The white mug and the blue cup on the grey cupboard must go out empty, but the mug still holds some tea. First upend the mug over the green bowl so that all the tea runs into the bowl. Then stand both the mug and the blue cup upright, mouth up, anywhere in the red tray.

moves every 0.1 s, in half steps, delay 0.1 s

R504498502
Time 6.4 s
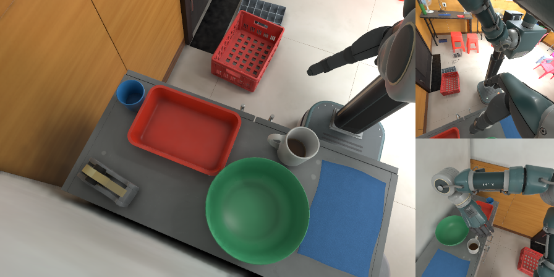C572 R558591312470590532588513545096t515488623i521606624m504606625r487607622l472604602e570534358

R502500502500504500500
R500504500502510500500
R498510498502520498500
R496514498502530498500
R496516500502536496500
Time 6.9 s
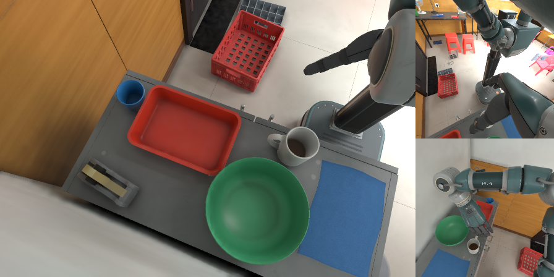C572 R557593311476590537593511534096t515488623i521606624m504606625r487607622l472604602e569535357

R496518500504538496500
R496516500504540496500
R496516500504540496500
R498514502504540496500
R498514504503540494500
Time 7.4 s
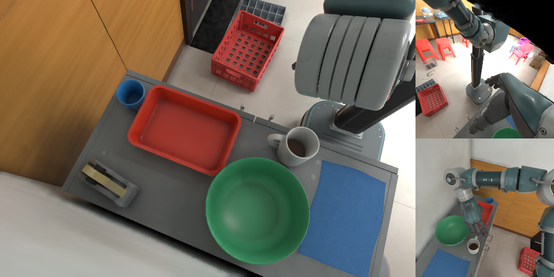C572 R556597311494589545600506501096t515488623i521606624m504606625r487607622l472604602e567538357

R498514504501540494500
R498514504501540494500
R500512504501540494500
R501510506501538492500
R501512506501538492500
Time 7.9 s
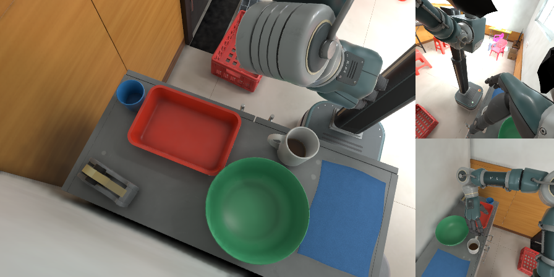C572 R556600312515588545594500467096t515488623i521606624m504606625r487607622l472604602e565541362

R501512508501538492500
R503512506501540492500
R503512508501540490500
R503514508501538490500
R501514508501538488500
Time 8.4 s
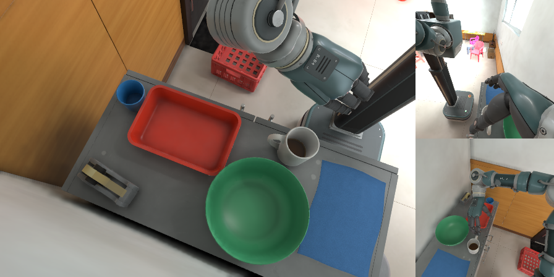C572 R556603313537585537578493437096t515488623i521606624m504606625r487607622l472604602e564544370

R503514508503538488500
R503516508503538488500
R503518508503538488500
R501520508501538488500
R501522508503538488500
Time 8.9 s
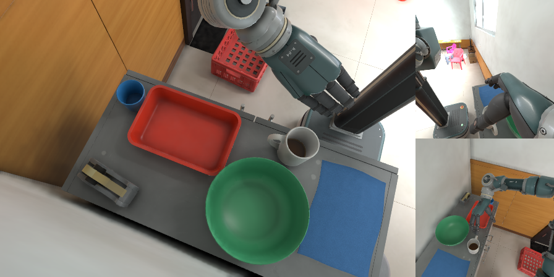C572 R556608314557579522552487415096t515488623i521606624m504606625r487607622l472604602e565546378

R499524508503538486500
R499528506505536486500
R499532506505536486500
R496536504505536486500
R496538502505536484500
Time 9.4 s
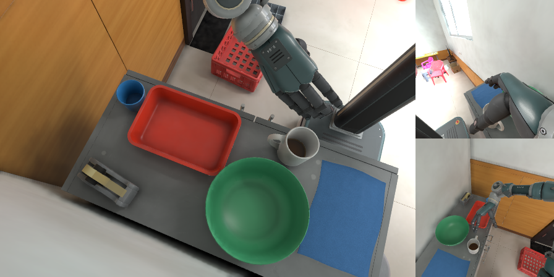C572 R555615315571570504520485403096t515488623i521606624m504606625r487607622l472604602e566548384

R494544501505536484500
R492550499507536483500
R488556497508536481500
R486560495508534481500
R483566493510532481500
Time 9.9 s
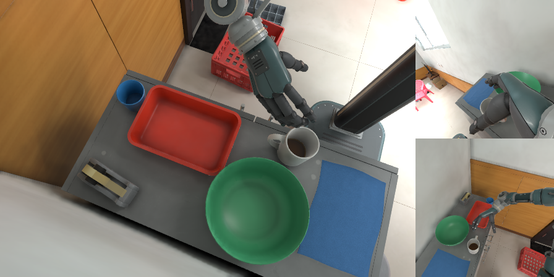C572 R552627314580558484487490401096t515488623i521606624m504606625r487607622l472604602e563554386

R483570491510532483500
R485564489509526485500
R487550491507520489500
R491530495505512493500
hold
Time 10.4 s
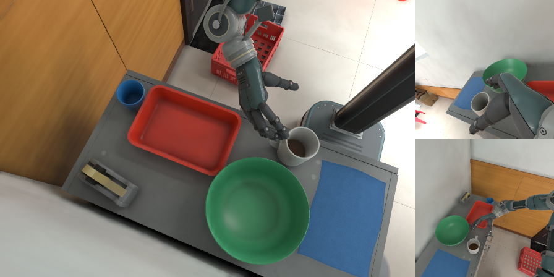C572 R547641311582550471467500406096t515488623i521606624m504606625r487607622l472604602e558562385

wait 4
R504498502
hold
hold
R504500500
R509512493
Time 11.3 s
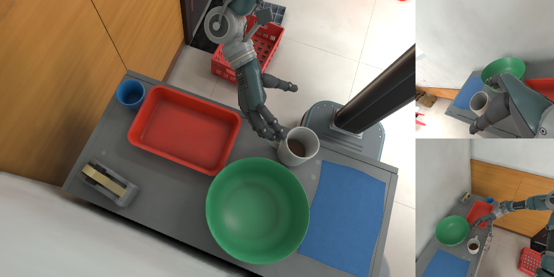C572 R547641311582550471467500406096t515488623i521606624m504606625r487607622l472604602e558562385

R517530486t500502501i500498501m500498500r500498500l500499501
R526552478t500507502i500496501
R532566473t500501500i500498500m500498500
R537570468t500501500i500499500m500498500r500498500l500499501
R539564468t500499500i500501500
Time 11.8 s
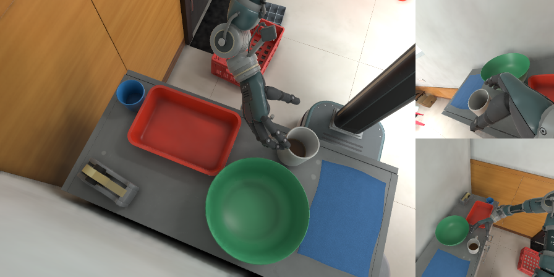C572 R552652307582550472467501406096t515492624i521602625m504604625r488605622l472603603e554572384

R539550470498502502500r500499500
R536536477
R529522483
R521512488
R512506495
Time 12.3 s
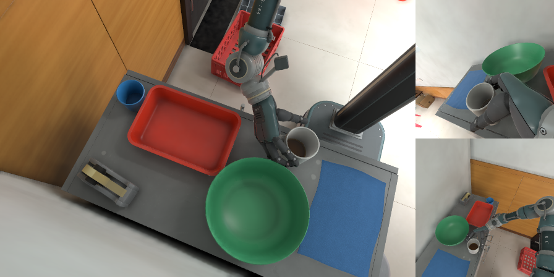C572 R560663300581550471466500406096t515491624i521603625m504603625r488603622l472601604e552580384

hold
Ri500499500
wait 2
Rt500505500i500494500m500495500r500495500l500496502
hold
Rt500505500i500495500m500495500r500495500l500496502
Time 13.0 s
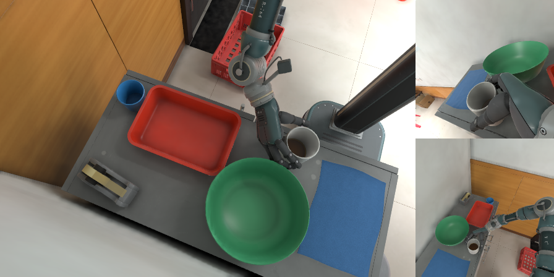C572 R561664300581550471466500406090t515495625i521598625m504600625r488600622l472598606e552581384

Rt500505500i500495500m500495500r500495500l500495502
Rt500505500i500494500m500495500r500495500
Rt500505500i500500501m500495500r500495500l500497501
Rt500505500i500502500m500495500r500495500l500495501
Rt500505500m500495500r500495500l500492501
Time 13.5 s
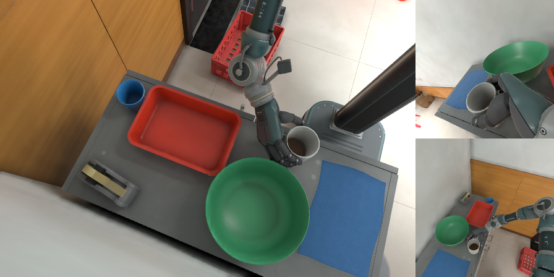C572 R561664300581550471466500406077t515502624i521594626m504593625r488592622l472592608e552581384

Rt500501500m500499500r500497500l500497501
Rt500515500i500494501m500497500l500504500
Rt501530498i500486501m500493499r500497500
Rt502539495i500482501m500490499r500495500
Rt501536495m500489499
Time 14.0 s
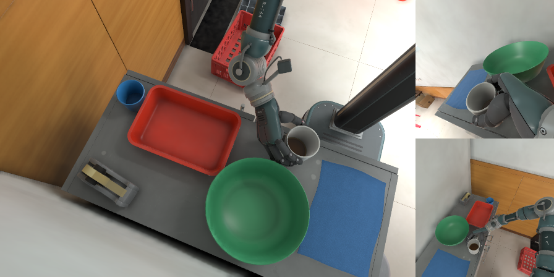C572 R561664300581550471466500406072t516505625i521592626m504592625r487591621l472591609e552581384

Rt501537494i499482500m500487499l500498501
hold
Rr501494500
hold
hold
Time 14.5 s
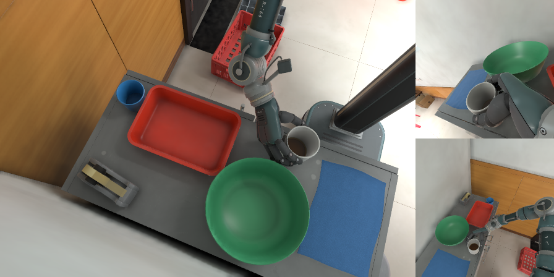C572 R561664300581550471466500406071t516506625i520592626m504592625r487591621l472589609e552581384

R502488500
R500476502
R496456504500502500500
R493440507
R487420511500504500500
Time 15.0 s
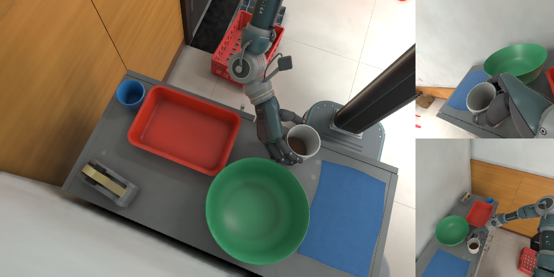C572 R560658300581550470465500406071t516506625i520592626m504592625r487591621l472589609e554574384

R481410512500508500500
R472412507500512502500t500537493m501487499
R465422495498514504500
R454440476499520508500
R444454461499526512500
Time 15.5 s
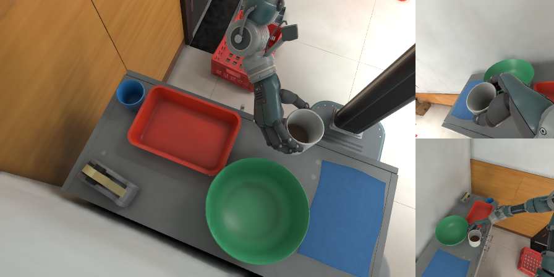C572 R553638301577552463457499410071t514506625i520592626m504592625r487591621l472589609e560558386

R439470445499530516500
R434482436498534518500
R433490430498536520500
R434492432498538520500
R438492433498538520500
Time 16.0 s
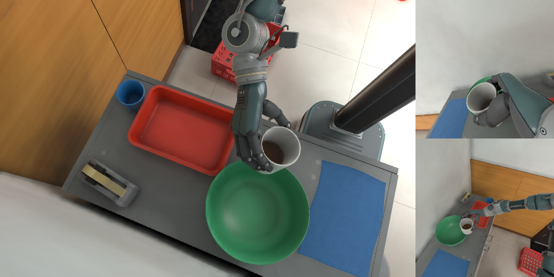C572 R535633285556561444435491425071t514506624i520592626m504592625r487591621l472589609e559562386

R442494437496538520500
R446494441496534524500
R453496446498532526500t503537494i500482500r500494500
R466496457501526528500
R481496466503518530500e486582497
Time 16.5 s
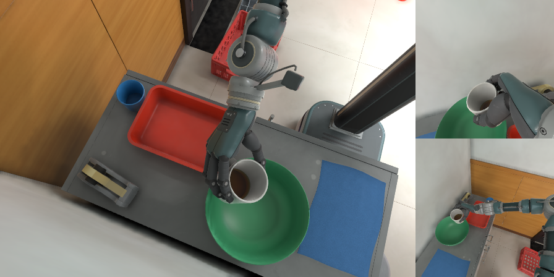C572 R520633271526567430419476447071t514506624i520592626m504592625r487591621l472589609e554581389

R492494477505510534500e491548495
R501496488505506532500e495522494
R506498495504502526500
R506498499504500520500
hold
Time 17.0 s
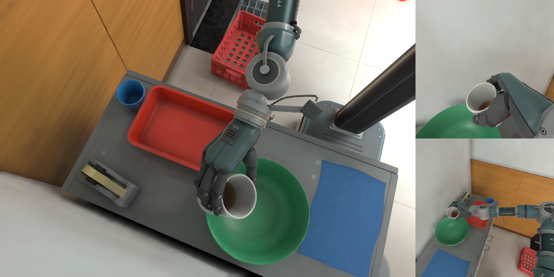C572 R517633266504573432423459451071t515506625i520592626m504592625r487590621l472589609e553588388

hold
R504496502
hold
hold
hold
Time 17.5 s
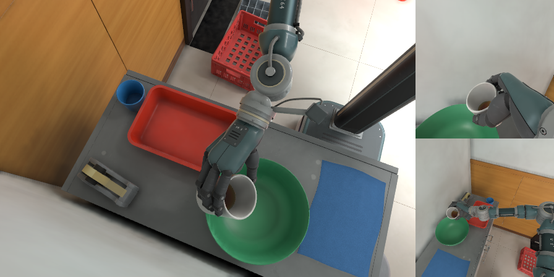C572 R517633266502574433424458451071t516505625i520592626m504592625r487590621l472589609e553588388

R504500500503500510500
R508504499504500518500t500537494r501494500
R514510497507500528500
R516512495507500535500
R518514494510500541500
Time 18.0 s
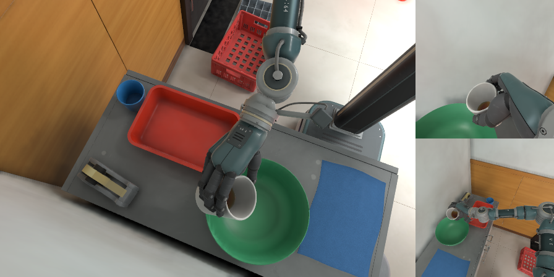C572 R518636266492576436430450449071t515505625i520591626m504591625r487590621l472589609e553590387

R518512494510500541500
R516512497510500539500
R516510497507500537500
R516508499507500533500
R516504499507500530500
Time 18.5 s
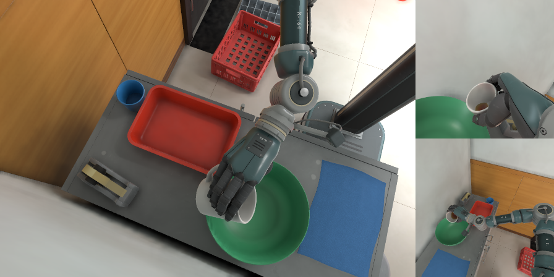C572 R520639265467574442450434444071t516505625i520591626m504591625r487590621l472589609e551593384

R514502499506500526500
R514504499506500524500
R514506499506500524500
R514506499506500526500
R514508499506500526500
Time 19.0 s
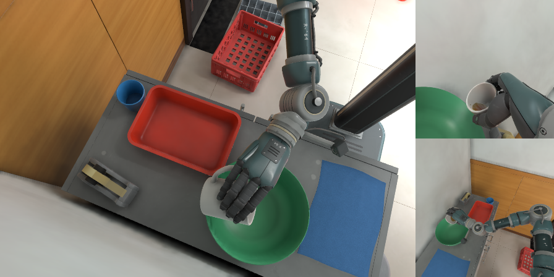C572 R522641264451569446464428440071t516505625i520591626m504591625r487590621l472589609e551596382

R516510499504500526500
R514508499504500526500t499538494i501483500
R514506499506500526500
R516506499506500526500
R516508499506500526500
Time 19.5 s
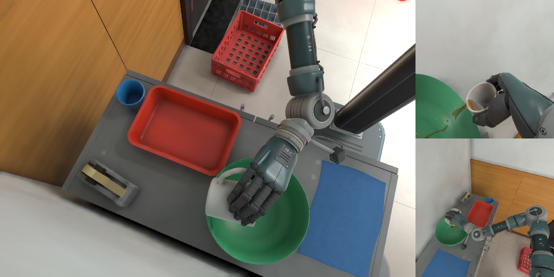C572 R524644264438560450480426436071t516505625i521591626m504591625r488590621l472589609e550600379

R516506499506500526500
R516504499507500528500
R520504498507500532500
R524504496507500535500
R526500496510500539500
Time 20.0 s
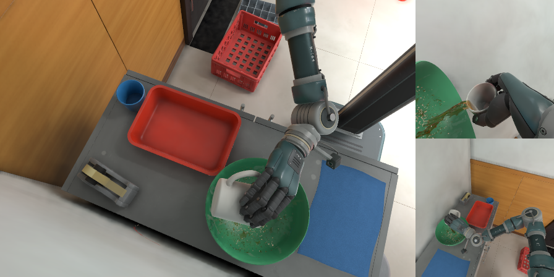C572 R527645263425546453498427431071t516505625i521591626m504591625r488590621l472589609e549605375

R526496496510500541500
R526492496510500541500
R526488496510500541500e499510486
R524484496510500541500
R522482496508500539500
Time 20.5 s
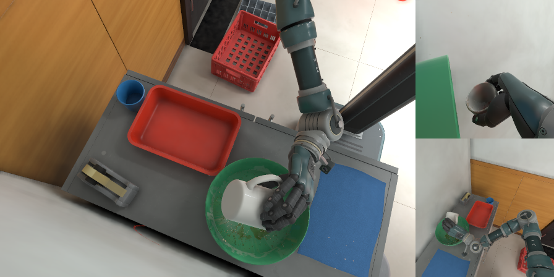C572 R533643262413522456522438425071t516505625i522591626m504591625r488590621l472589609e549609372

R520488496507500532500
R516490499506500524500
R510492501503500514500
hold
hold
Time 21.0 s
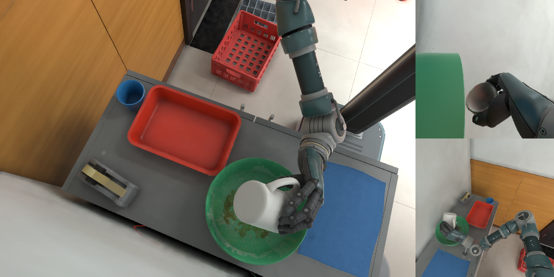C572 R536640261410505457534447422071t516505625i522591626m504591625r488590621l472589609e549610371

R502498500
hold
hold
hold
hold
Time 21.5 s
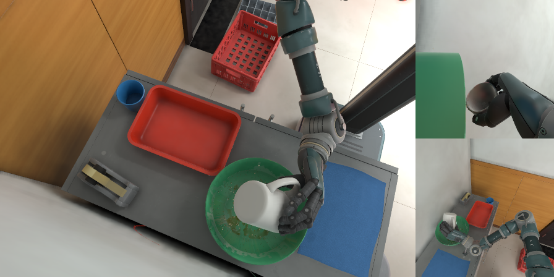C572 R536640261410505457534447422071t516505625i522591626m504591625r488590621l472589609e549610371

R500500502499500494500
R494502505497500486500
R488506505494500474500
R484510505493500468500
R482510506491500463500
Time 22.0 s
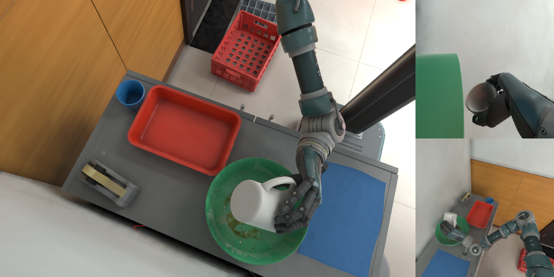C572 R534642261411515456527441424071t516505625i522591626m504591625r488590621l472589609e549609372

R481508508490500461500
R481504508490500461500
R481498508490500461500
R482490506490500461500
R482484506490500461500
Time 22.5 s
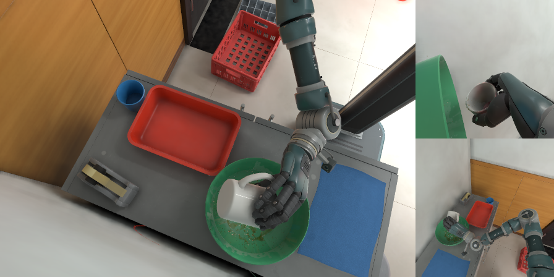C572 R529645263421540454505429430071t516505625i522591626m504591625r488590621l472589609e549605375

R482480506490500461500
R482478506490500461500
R482474506490500461500
R483470508492500461500
R485470509492500461500
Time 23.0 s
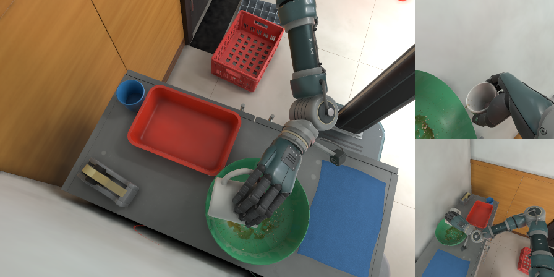C572 R524641264439561449479426437071t516505625i522591626m504591625r488590621l472589609e550598380

R485472511490500461500
R485478515490500461500
R484482520490500461500
R486488523490500461500
R484490528490500461500
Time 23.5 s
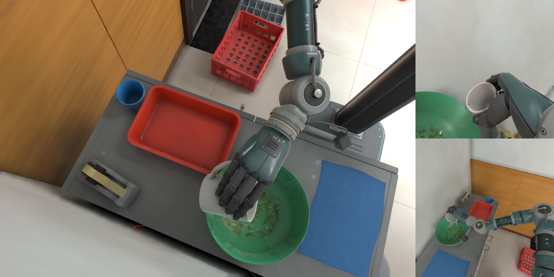C572 R521637267463573443454432443071t515505625i522591626m504591625r488590621l472589609e552590387

R483492532490500461500
R479492538490502461500
R476492546490502461500e519480534
R473494553490500461500
R471496557490500461500
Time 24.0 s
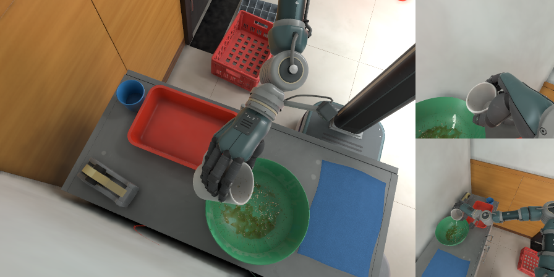C572 R516635276489576436432447449071t515505625i522591626m504591625r488590621l472589609e557584395

R469500559492500461500
R467502561492500461500
R466508565490502461500
R464514568490502461500i499483500r501494500
R464520570490500461500
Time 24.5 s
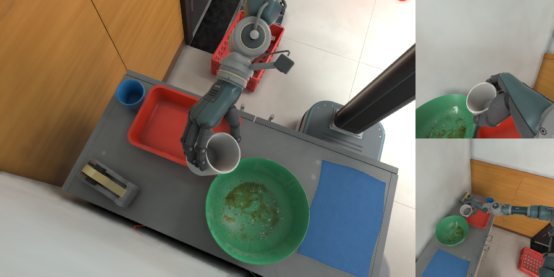C572 R509637291514569429417469454071t514505625i521591626m504591625r488590621l472589609e562585403

R466528567491500463500
R469540561493500463500
R474554549493500467500t502538494
R481566536493500470500
R492572521496502478500
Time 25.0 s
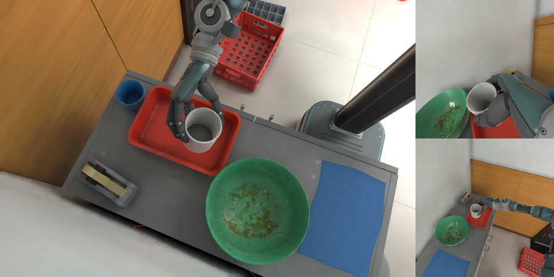C572 R501646305534555424411493455071t514505624i521591626m504592625r488591621l472589609e561591403

R497568512499502488500
R500552504500500496500
R502534502t503538494i499483500
R502514502
hold
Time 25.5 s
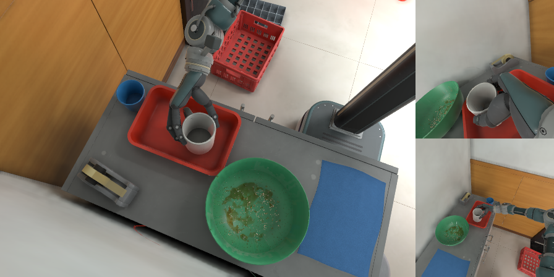C572 R500660307538550422410500456071t514505625i521591626m504592625r488591621l472589609e558594398

hold
Re502508498
R504498500
R504498500500500500500
Rt504538494m500488499
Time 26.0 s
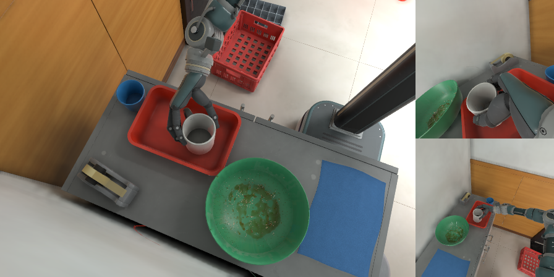C572 R500661307538550422410500456071t514505625i520591626m504592625r488590621l472589609e558595399

hold
R502500502
R502504502
R502506502
R504506502500500500500
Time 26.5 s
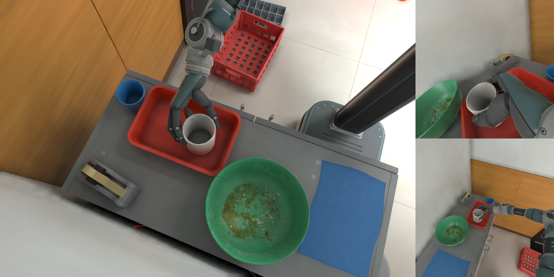C572 R500662307538550422410500456071t516505625i520591626m504591625r488590621l472589609e558596398

R504506502
R502508502
R502508502
R502496502
Rt500538494r500494501
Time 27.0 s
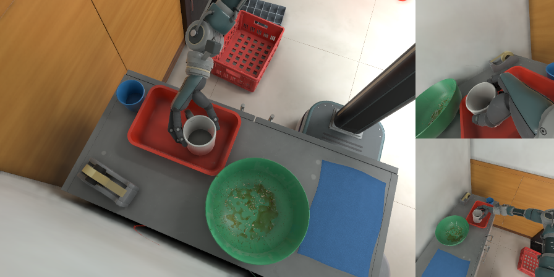C572 R500663307538550422410499456071t517505625i521591626m504591625r488590621l472589609e558596397

hold
hold
hold
hold
Rt499531496i500486500m500490499r501496500
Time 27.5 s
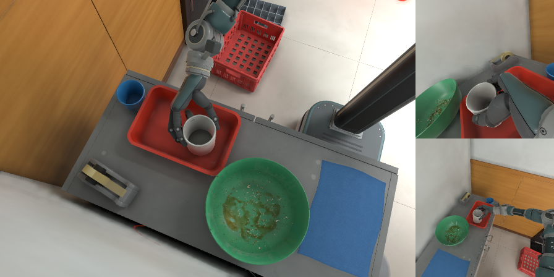C572 R500663307538550422410500456071t516505625i520591626m504591625r487590622l472589609e558596398

Rt499512500i500495501m500496500r500499500
R502496500t500499500i500501500m500501500r500501500
Rt500499500i500501500m500501500r500501500l500501500
Rt501499500i500502500m500502500r500502500l500502499
Rt501499500i500502500m500502500r500503500l500503499
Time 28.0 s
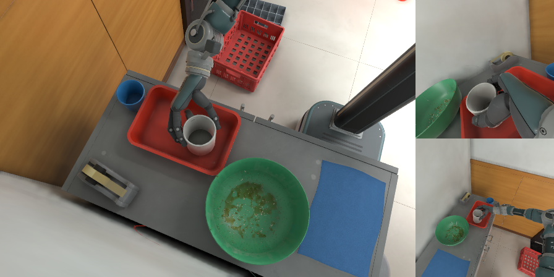C572 R500663307538550422410500456076t516502624i520593626m504593625r487591622l472589609e558596398

R504498502t500495500i500505500m500505500r500505500l500506498
Rt500489499i500510499m500510500r500510500l500510496
Rt499490499i500509499r500509500l500509496
Ri500504500m500504500l500506497
Ri500499500
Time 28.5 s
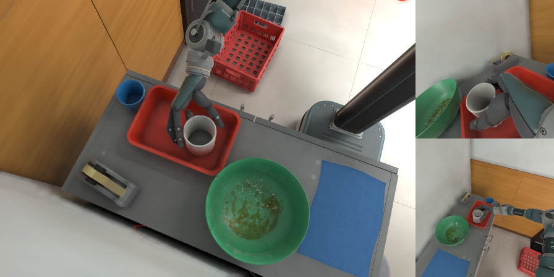C572 R500663307538550422410500456096t516491624i521604625m503603626r487602622l472600605e558596398

hold
hold
hold
hold
hold
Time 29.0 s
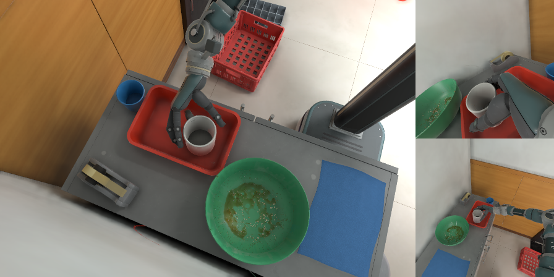C572 R500663307538550422410500456096t515490624i520603625m503603626r487603622l472601604e558596398

hold
hold
hold
hold
R502496502
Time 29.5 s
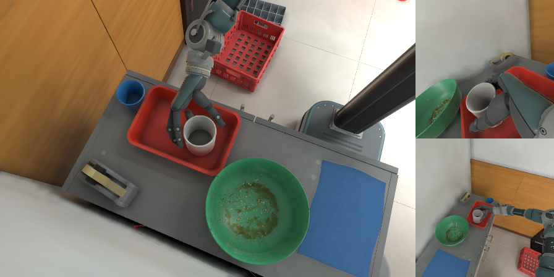C572 R500663307538550422410500456096t515490624i520603625m503603626r487603622l472601604e558596398

R499488506
R497476510
R491460517502500502500
R488446523505498506500
R480436526509496511500
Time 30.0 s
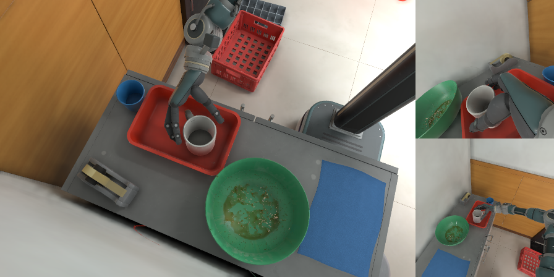C572 R499657310538551423410499456096t515490624i520603625m503603626r487603622l472601604e560593401

R476432526514494517500
R472440525518492524500
R470450523521492528500t500501501i501499501
R468466521523490530500
R468478523523490532500m501499500r500499499
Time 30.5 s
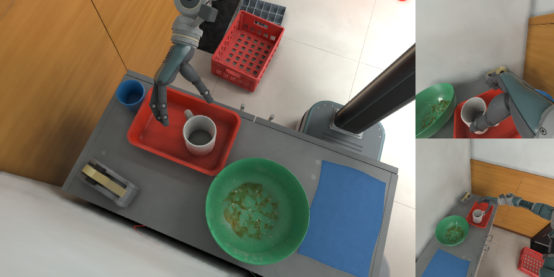C572 R492644317531568434414490450096t515490624i521603625m503603626r487603622l472601604e561586403

R468488523523490532500i500499500
R468492523523492532500t500501500m500499500
R470492521523490530500
R472494521523490530500m500501500
R470494521523490530500m500499500
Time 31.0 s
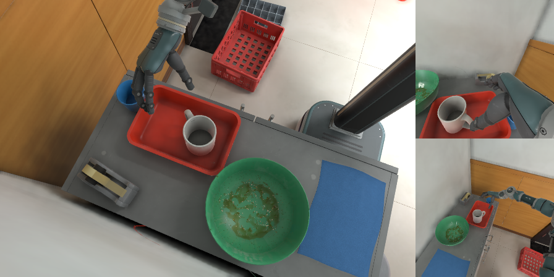C572 R482642323516586452423480439094t515492624i521601625m504602626r487602621l472601604e561584401

R470494521523492532500i500499500l500499500
R470496523523492532500
R472502523525490532500e495508494
R474512520525490530500
R474524518523490530500
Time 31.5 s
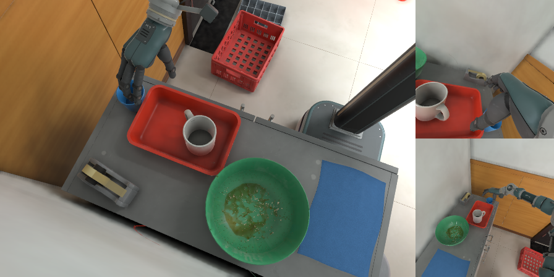C572 R474642330494596472434475429094t515492624i521600625m504601626r487602621l473597606e560583400

R474534520523490532500
R476538518523490532500
R478538518523492530500
R479536516521492528500
R483528514516494523500
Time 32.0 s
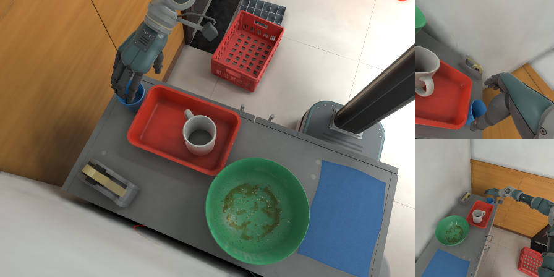C572 R466651335471595490447475419094t515492624i521600625m504601626r487602621l473597606e559585398

R489520509511494515500
R497510506507498507500
hold
R504496500500500502500
hold
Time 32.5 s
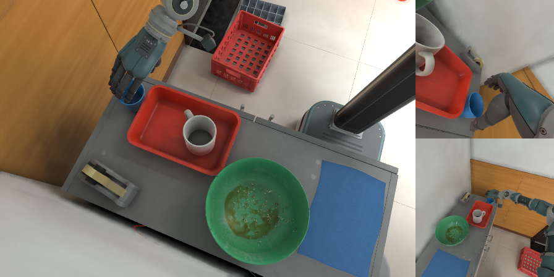C572 R463655337463593496451477416094t515492624i521600625m504601626r487602621l473597606e558586397

R504498500500500500500
R504498500
hold
hold
hold
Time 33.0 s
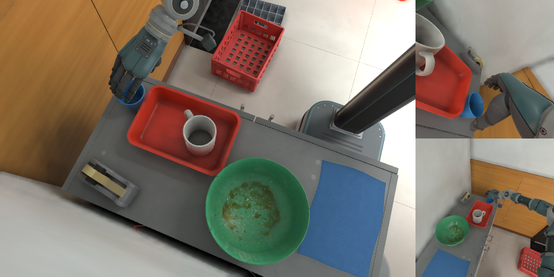C572 R463655338462593496451477416094t515492624i521600625m504601626r487602621l473597606e558586398

hold
hold
hold
hold
hold
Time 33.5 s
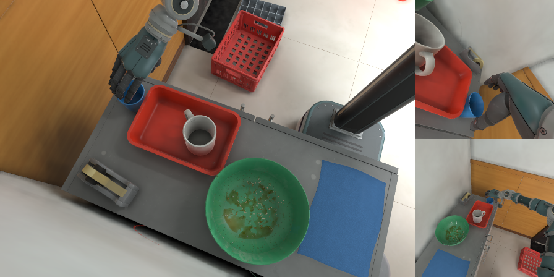C572 R463655337462593496451477416094t515492624i521600625m504601626r487602621l473597606e558586398

hold
hold
hold
hold
hold
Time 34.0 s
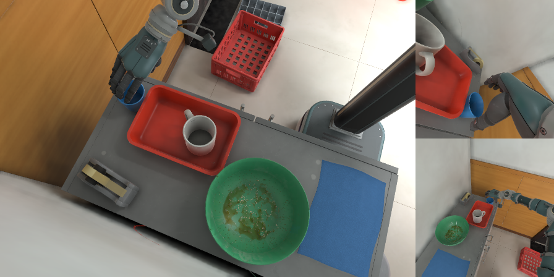C572 R463655337462593496451477416094t515492624i521600625m504601626r487602621l473597606e558586398

hold
hold
hold
hold
hold
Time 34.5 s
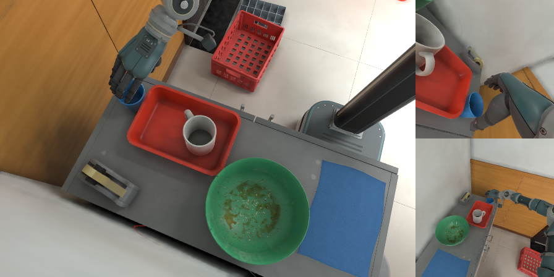C572 R463655337462593496451477416094t515492624i521600625m504601626r487602621l473597606e558586398

hold
hold
hold
hold
hold
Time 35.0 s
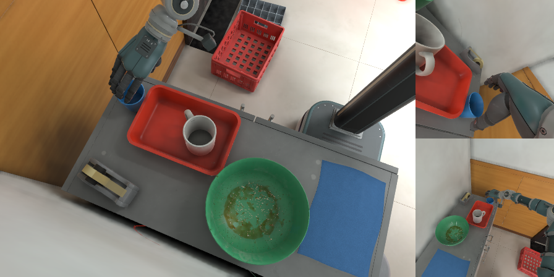C572 R463655337462593496451477416094t515492624i521600625m504601626r487602621l473597606e558586398

hold
hold
hold
hold
hold
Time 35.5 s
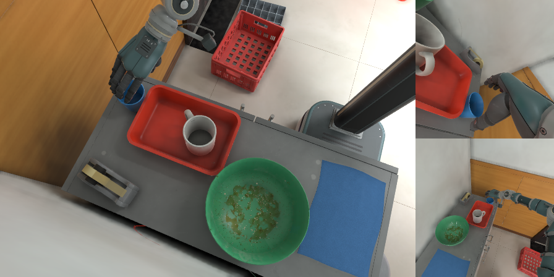C572 R463655337462593496451477416094t515492624i521600625m504601626r487602621l473597606e558586398

hold
hold
R502500500
R496510500
R490522501t500501500m500499500r500499500
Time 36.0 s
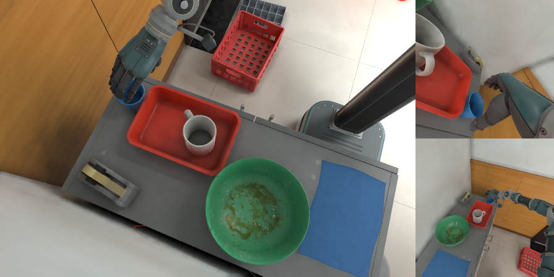C572 R463655338462593496451477416094t515492624i521600625m504601626r487602621l473597606e558587397

R484536499
R482546500t500502500i500499500m500498500r500498500l499502499
R484548497
R490542497i500499500
R496532498
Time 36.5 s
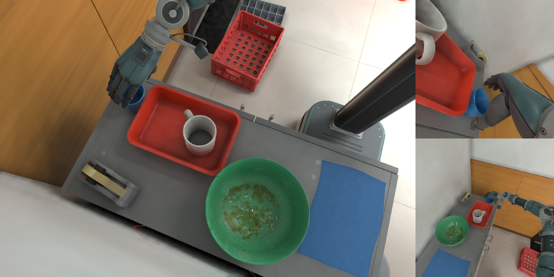C572 R458666338463593496451477416090t516495624i521599625m504599626r487600621l473597606e554593391

R500520498
R502508500
hold
hold
hold
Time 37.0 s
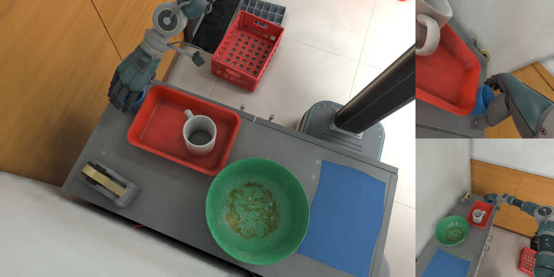C572 R457670338462593496451477416090t516495624i521599625m504599626r487600621l473597606e553595389

hold
hold
R506494497
hold
R506494499
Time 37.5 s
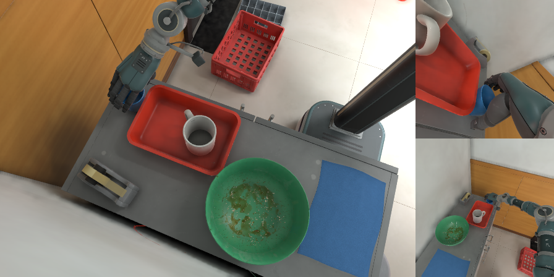C572 R457670337462593496451477416090t516495624i521599625m504599626r487600621l473597606e553595389

hold
hold
hold
hold
Rt499505500i500495500m500496500r500494500l500495502
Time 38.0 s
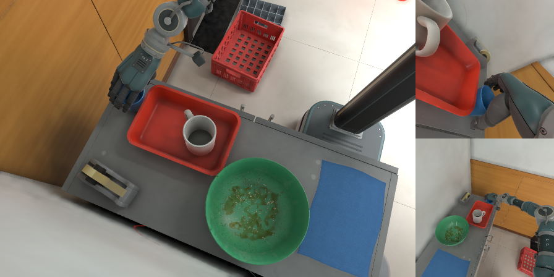C572 R457670337462593496451477416090t516495624i521599625m504599626r487600621l473597606e553594389

Rt499506500
Rt500506500i500495500m500496500r500494500l500494502
Rt500505500i500495500m500495500r500494501l499495501
Rt500505500i500495500m500495500r500494501l499497500
Rt500505500i500495500m500495500r500494500l499500499
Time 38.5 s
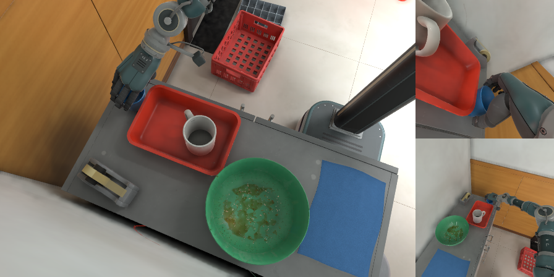C572 R457670338462593496451477416074t515503624i521591625m504593626r487591622l473584611e553594389

Rt500505500i500495500m500495500r500495500l499503498
Rt500501500i500495500m500499500r500495500l499503498
Ri500495500m500501500r500499500l499504498
Rt500503500i500499500m500499500l499508498
Rt500510500i500498500m500498500
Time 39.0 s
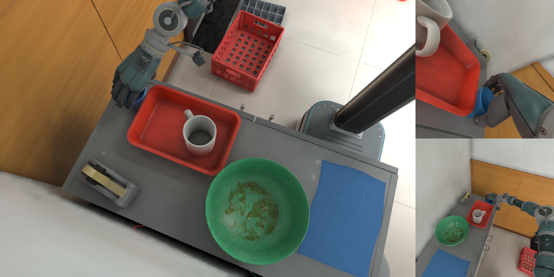C572 R457670337462593496451477416068t515504624i521585625m504590626r487586622l473583611e553594389

Rt501516500i500496500m500496500r500499500
Rt501516500i500493500r500498500
Rt500516499i499492499m500494499
Ri499491500r501497500
hold
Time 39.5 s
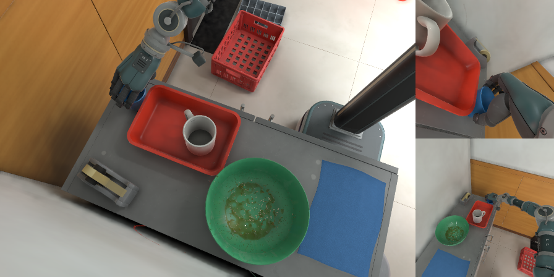C572 R457670338462593496451477416064t516508624i521585625m504589625r487586622l472590609e553594389

Rt500515499i500492500
hold
hold
hold
R506486499
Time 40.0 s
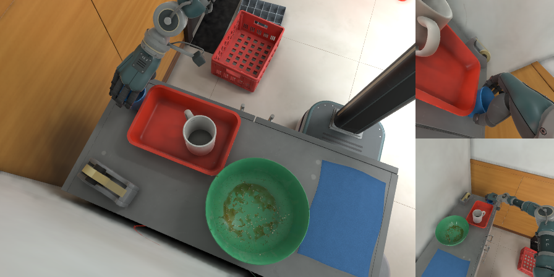C572 R457670337462593496451477416064t516507624i521585626m504589625r487586622l472590609e553594389

R506472497
R508450497
R514434497
R528426493500496500500
R543432488500488500500e519478534
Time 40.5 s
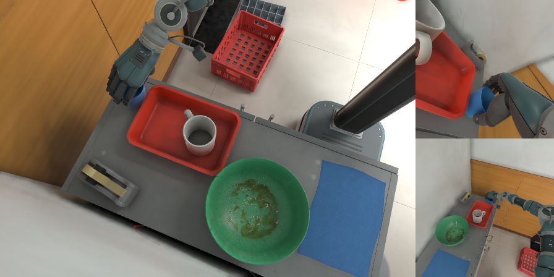C572 R459660337462593496452477416064t516507624i521585626m504589625r487586622l472590609e556590394

R560450478500480500500e521488536
R571470467500474500500
R570490451500470500500
R559506440500472498500
R543526440500478498500
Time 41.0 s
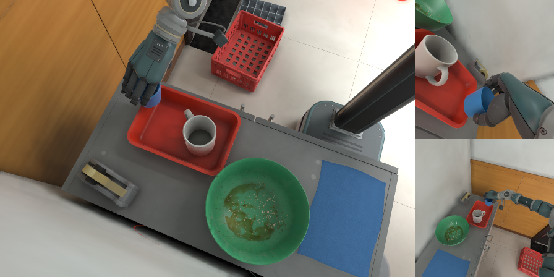C572 R473652329463592489469477408064t516507624i521585626m504589625r488586622l472590609e560587400

R529542447500484500500
R517554466500490500500
R509554485
R506544495
R504530500
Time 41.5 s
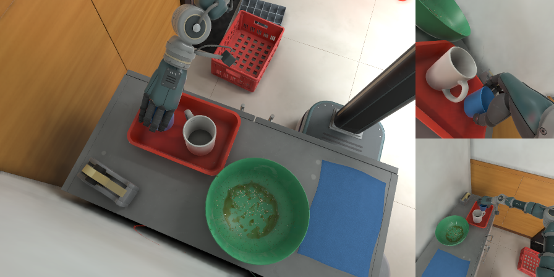C572 R478664319466593486478477405064t516507624i521585626m504589625r488586622l472590609e556592395

R504514500
hold
hold
hold
hold
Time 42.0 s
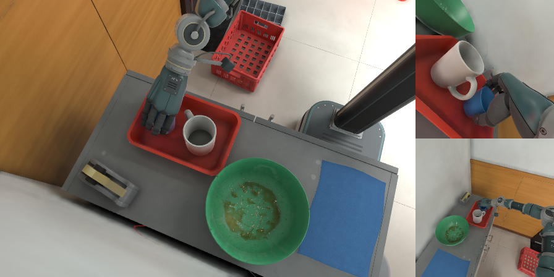C572 R478667319465593486478477405064t516507624i521585626m504589625r488586622l472590609e556592395

R504500500
R504504500
R504506500
R504506500
R504506500
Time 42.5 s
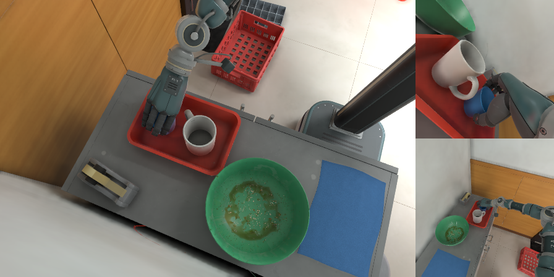C572 R478669319466593486478477405064t516507624i521585626m504589625r488586622l472590609e556593394

R504506500
R504506500
R504496500
hold
hold
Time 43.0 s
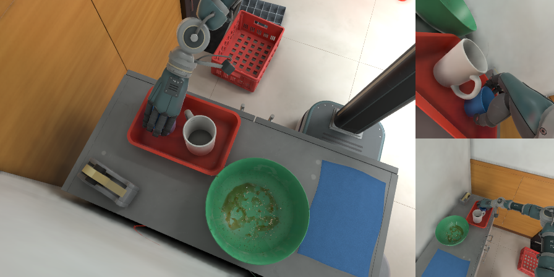C572 R478669319465593486478477405064t515508624i521584625m504589625r487586622l472590609e556593394

hold
hold
hold
R502496502t500510500i499495500m500496500r500498500
R502494502t500503500i500499500m500499500r500499500
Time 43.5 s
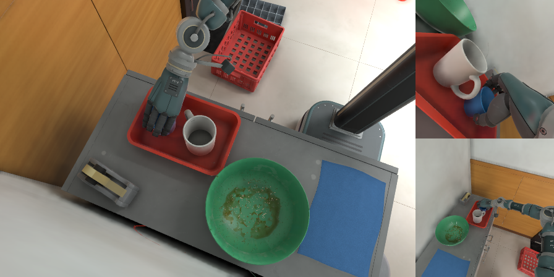C572 R478669319465593486478477405064t515507624i521584625m504589625r487586622l472590609e556593394

Rt500499500i500501500m500501500r500501500
Rt500499500i500501500m500502500r500502500l500502499
Rt500499500i500502500m500502500r500503500
Rt500498500i500503500m500503500r500503500l500503499
R504496500t500494500i500507500m500506500r500506500l499507497
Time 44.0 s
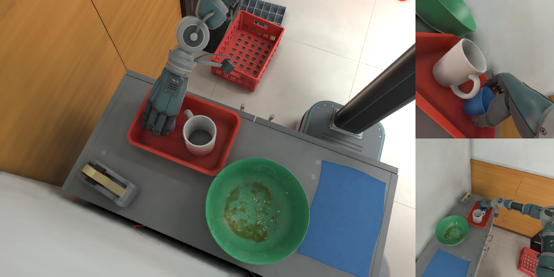C572 R478669319465593486478477405069t515505624i521587626m504591625r487589622l473589609e556593394

Rt500493500i500508500m500506500r500507500l499508497
Rm500502500l500505498
hold
R504490500
R504480500
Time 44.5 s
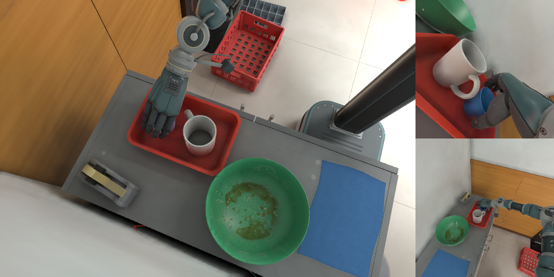C572 R478669319465593486478477405083t515498624i522595626m504596625r487596622l472597606e556593394

R506462501
R510444503
R517426507t500496500i499505500m500505500r500505500l500504498
R525414510
R529408513t500496500i500504500m500504500r500505500
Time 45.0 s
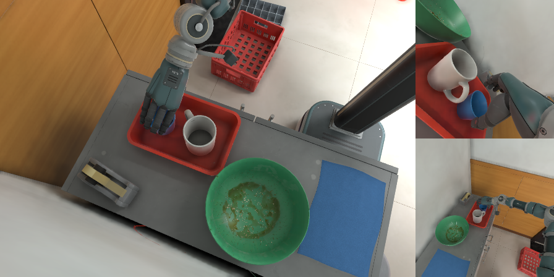C572 R480657320465593486478477405089t515495624i521599626m504599625r487599622l472599605e559587400

R533408513t500495499i500505499m500505500r500506500l500504498
R531418511m500505500
R525436510t500496499i500503499m500504500r500504500l500503498
R515460507
R508482503
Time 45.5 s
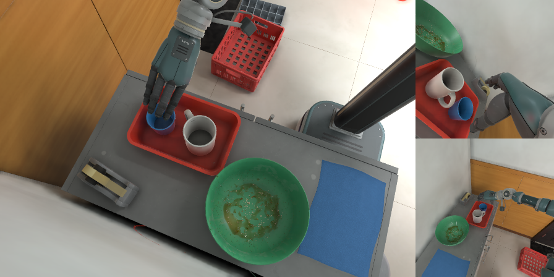C572 R487637323465593485478477405096t515488623i521605624m504606625r487607622l473603603e565577406

Rl499502499
hold
hold
hold
R502500498
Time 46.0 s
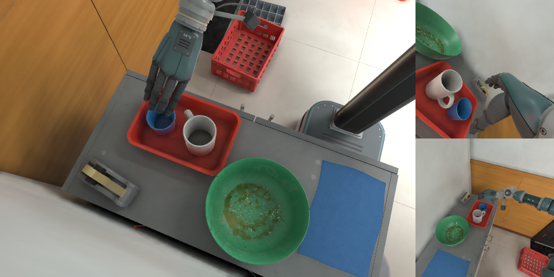C572 R487636323466593485478477405096t515488623i521605624m504606625r487607622l472604602e566577406

R502502498
hold
R502500500
hold
hold
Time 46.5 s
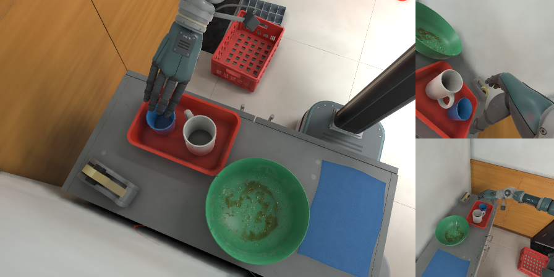C572 R487637323466593485478477405096t515488623i521605624m504606625r487607622l472604602e565577406

hold
hold
hold
hold
hold
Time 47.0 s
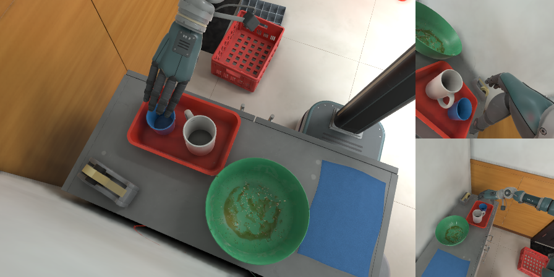C572 R487637323466593485478477405096t515488623i521605624m504606625r487607622l472604602e565577406

hold
hold
hold
hold
hold
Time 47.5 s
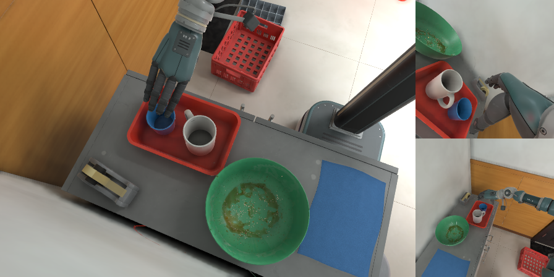C572 R487637323466593485478477405096t515488623i521605624m504606625r487607622l472604602e565577406

hold
hold
hold
hold
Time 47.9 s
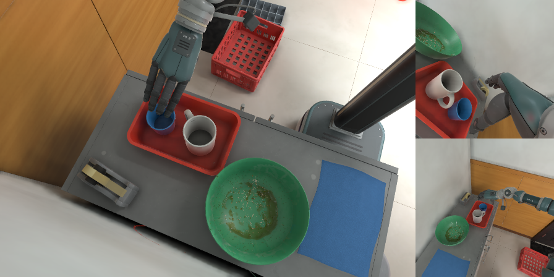C572 R487637323466593485478477405096t515488623i521605624m504606625r487607622l472604602e565577406

hold
hold
hold
hold
hold
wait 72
done
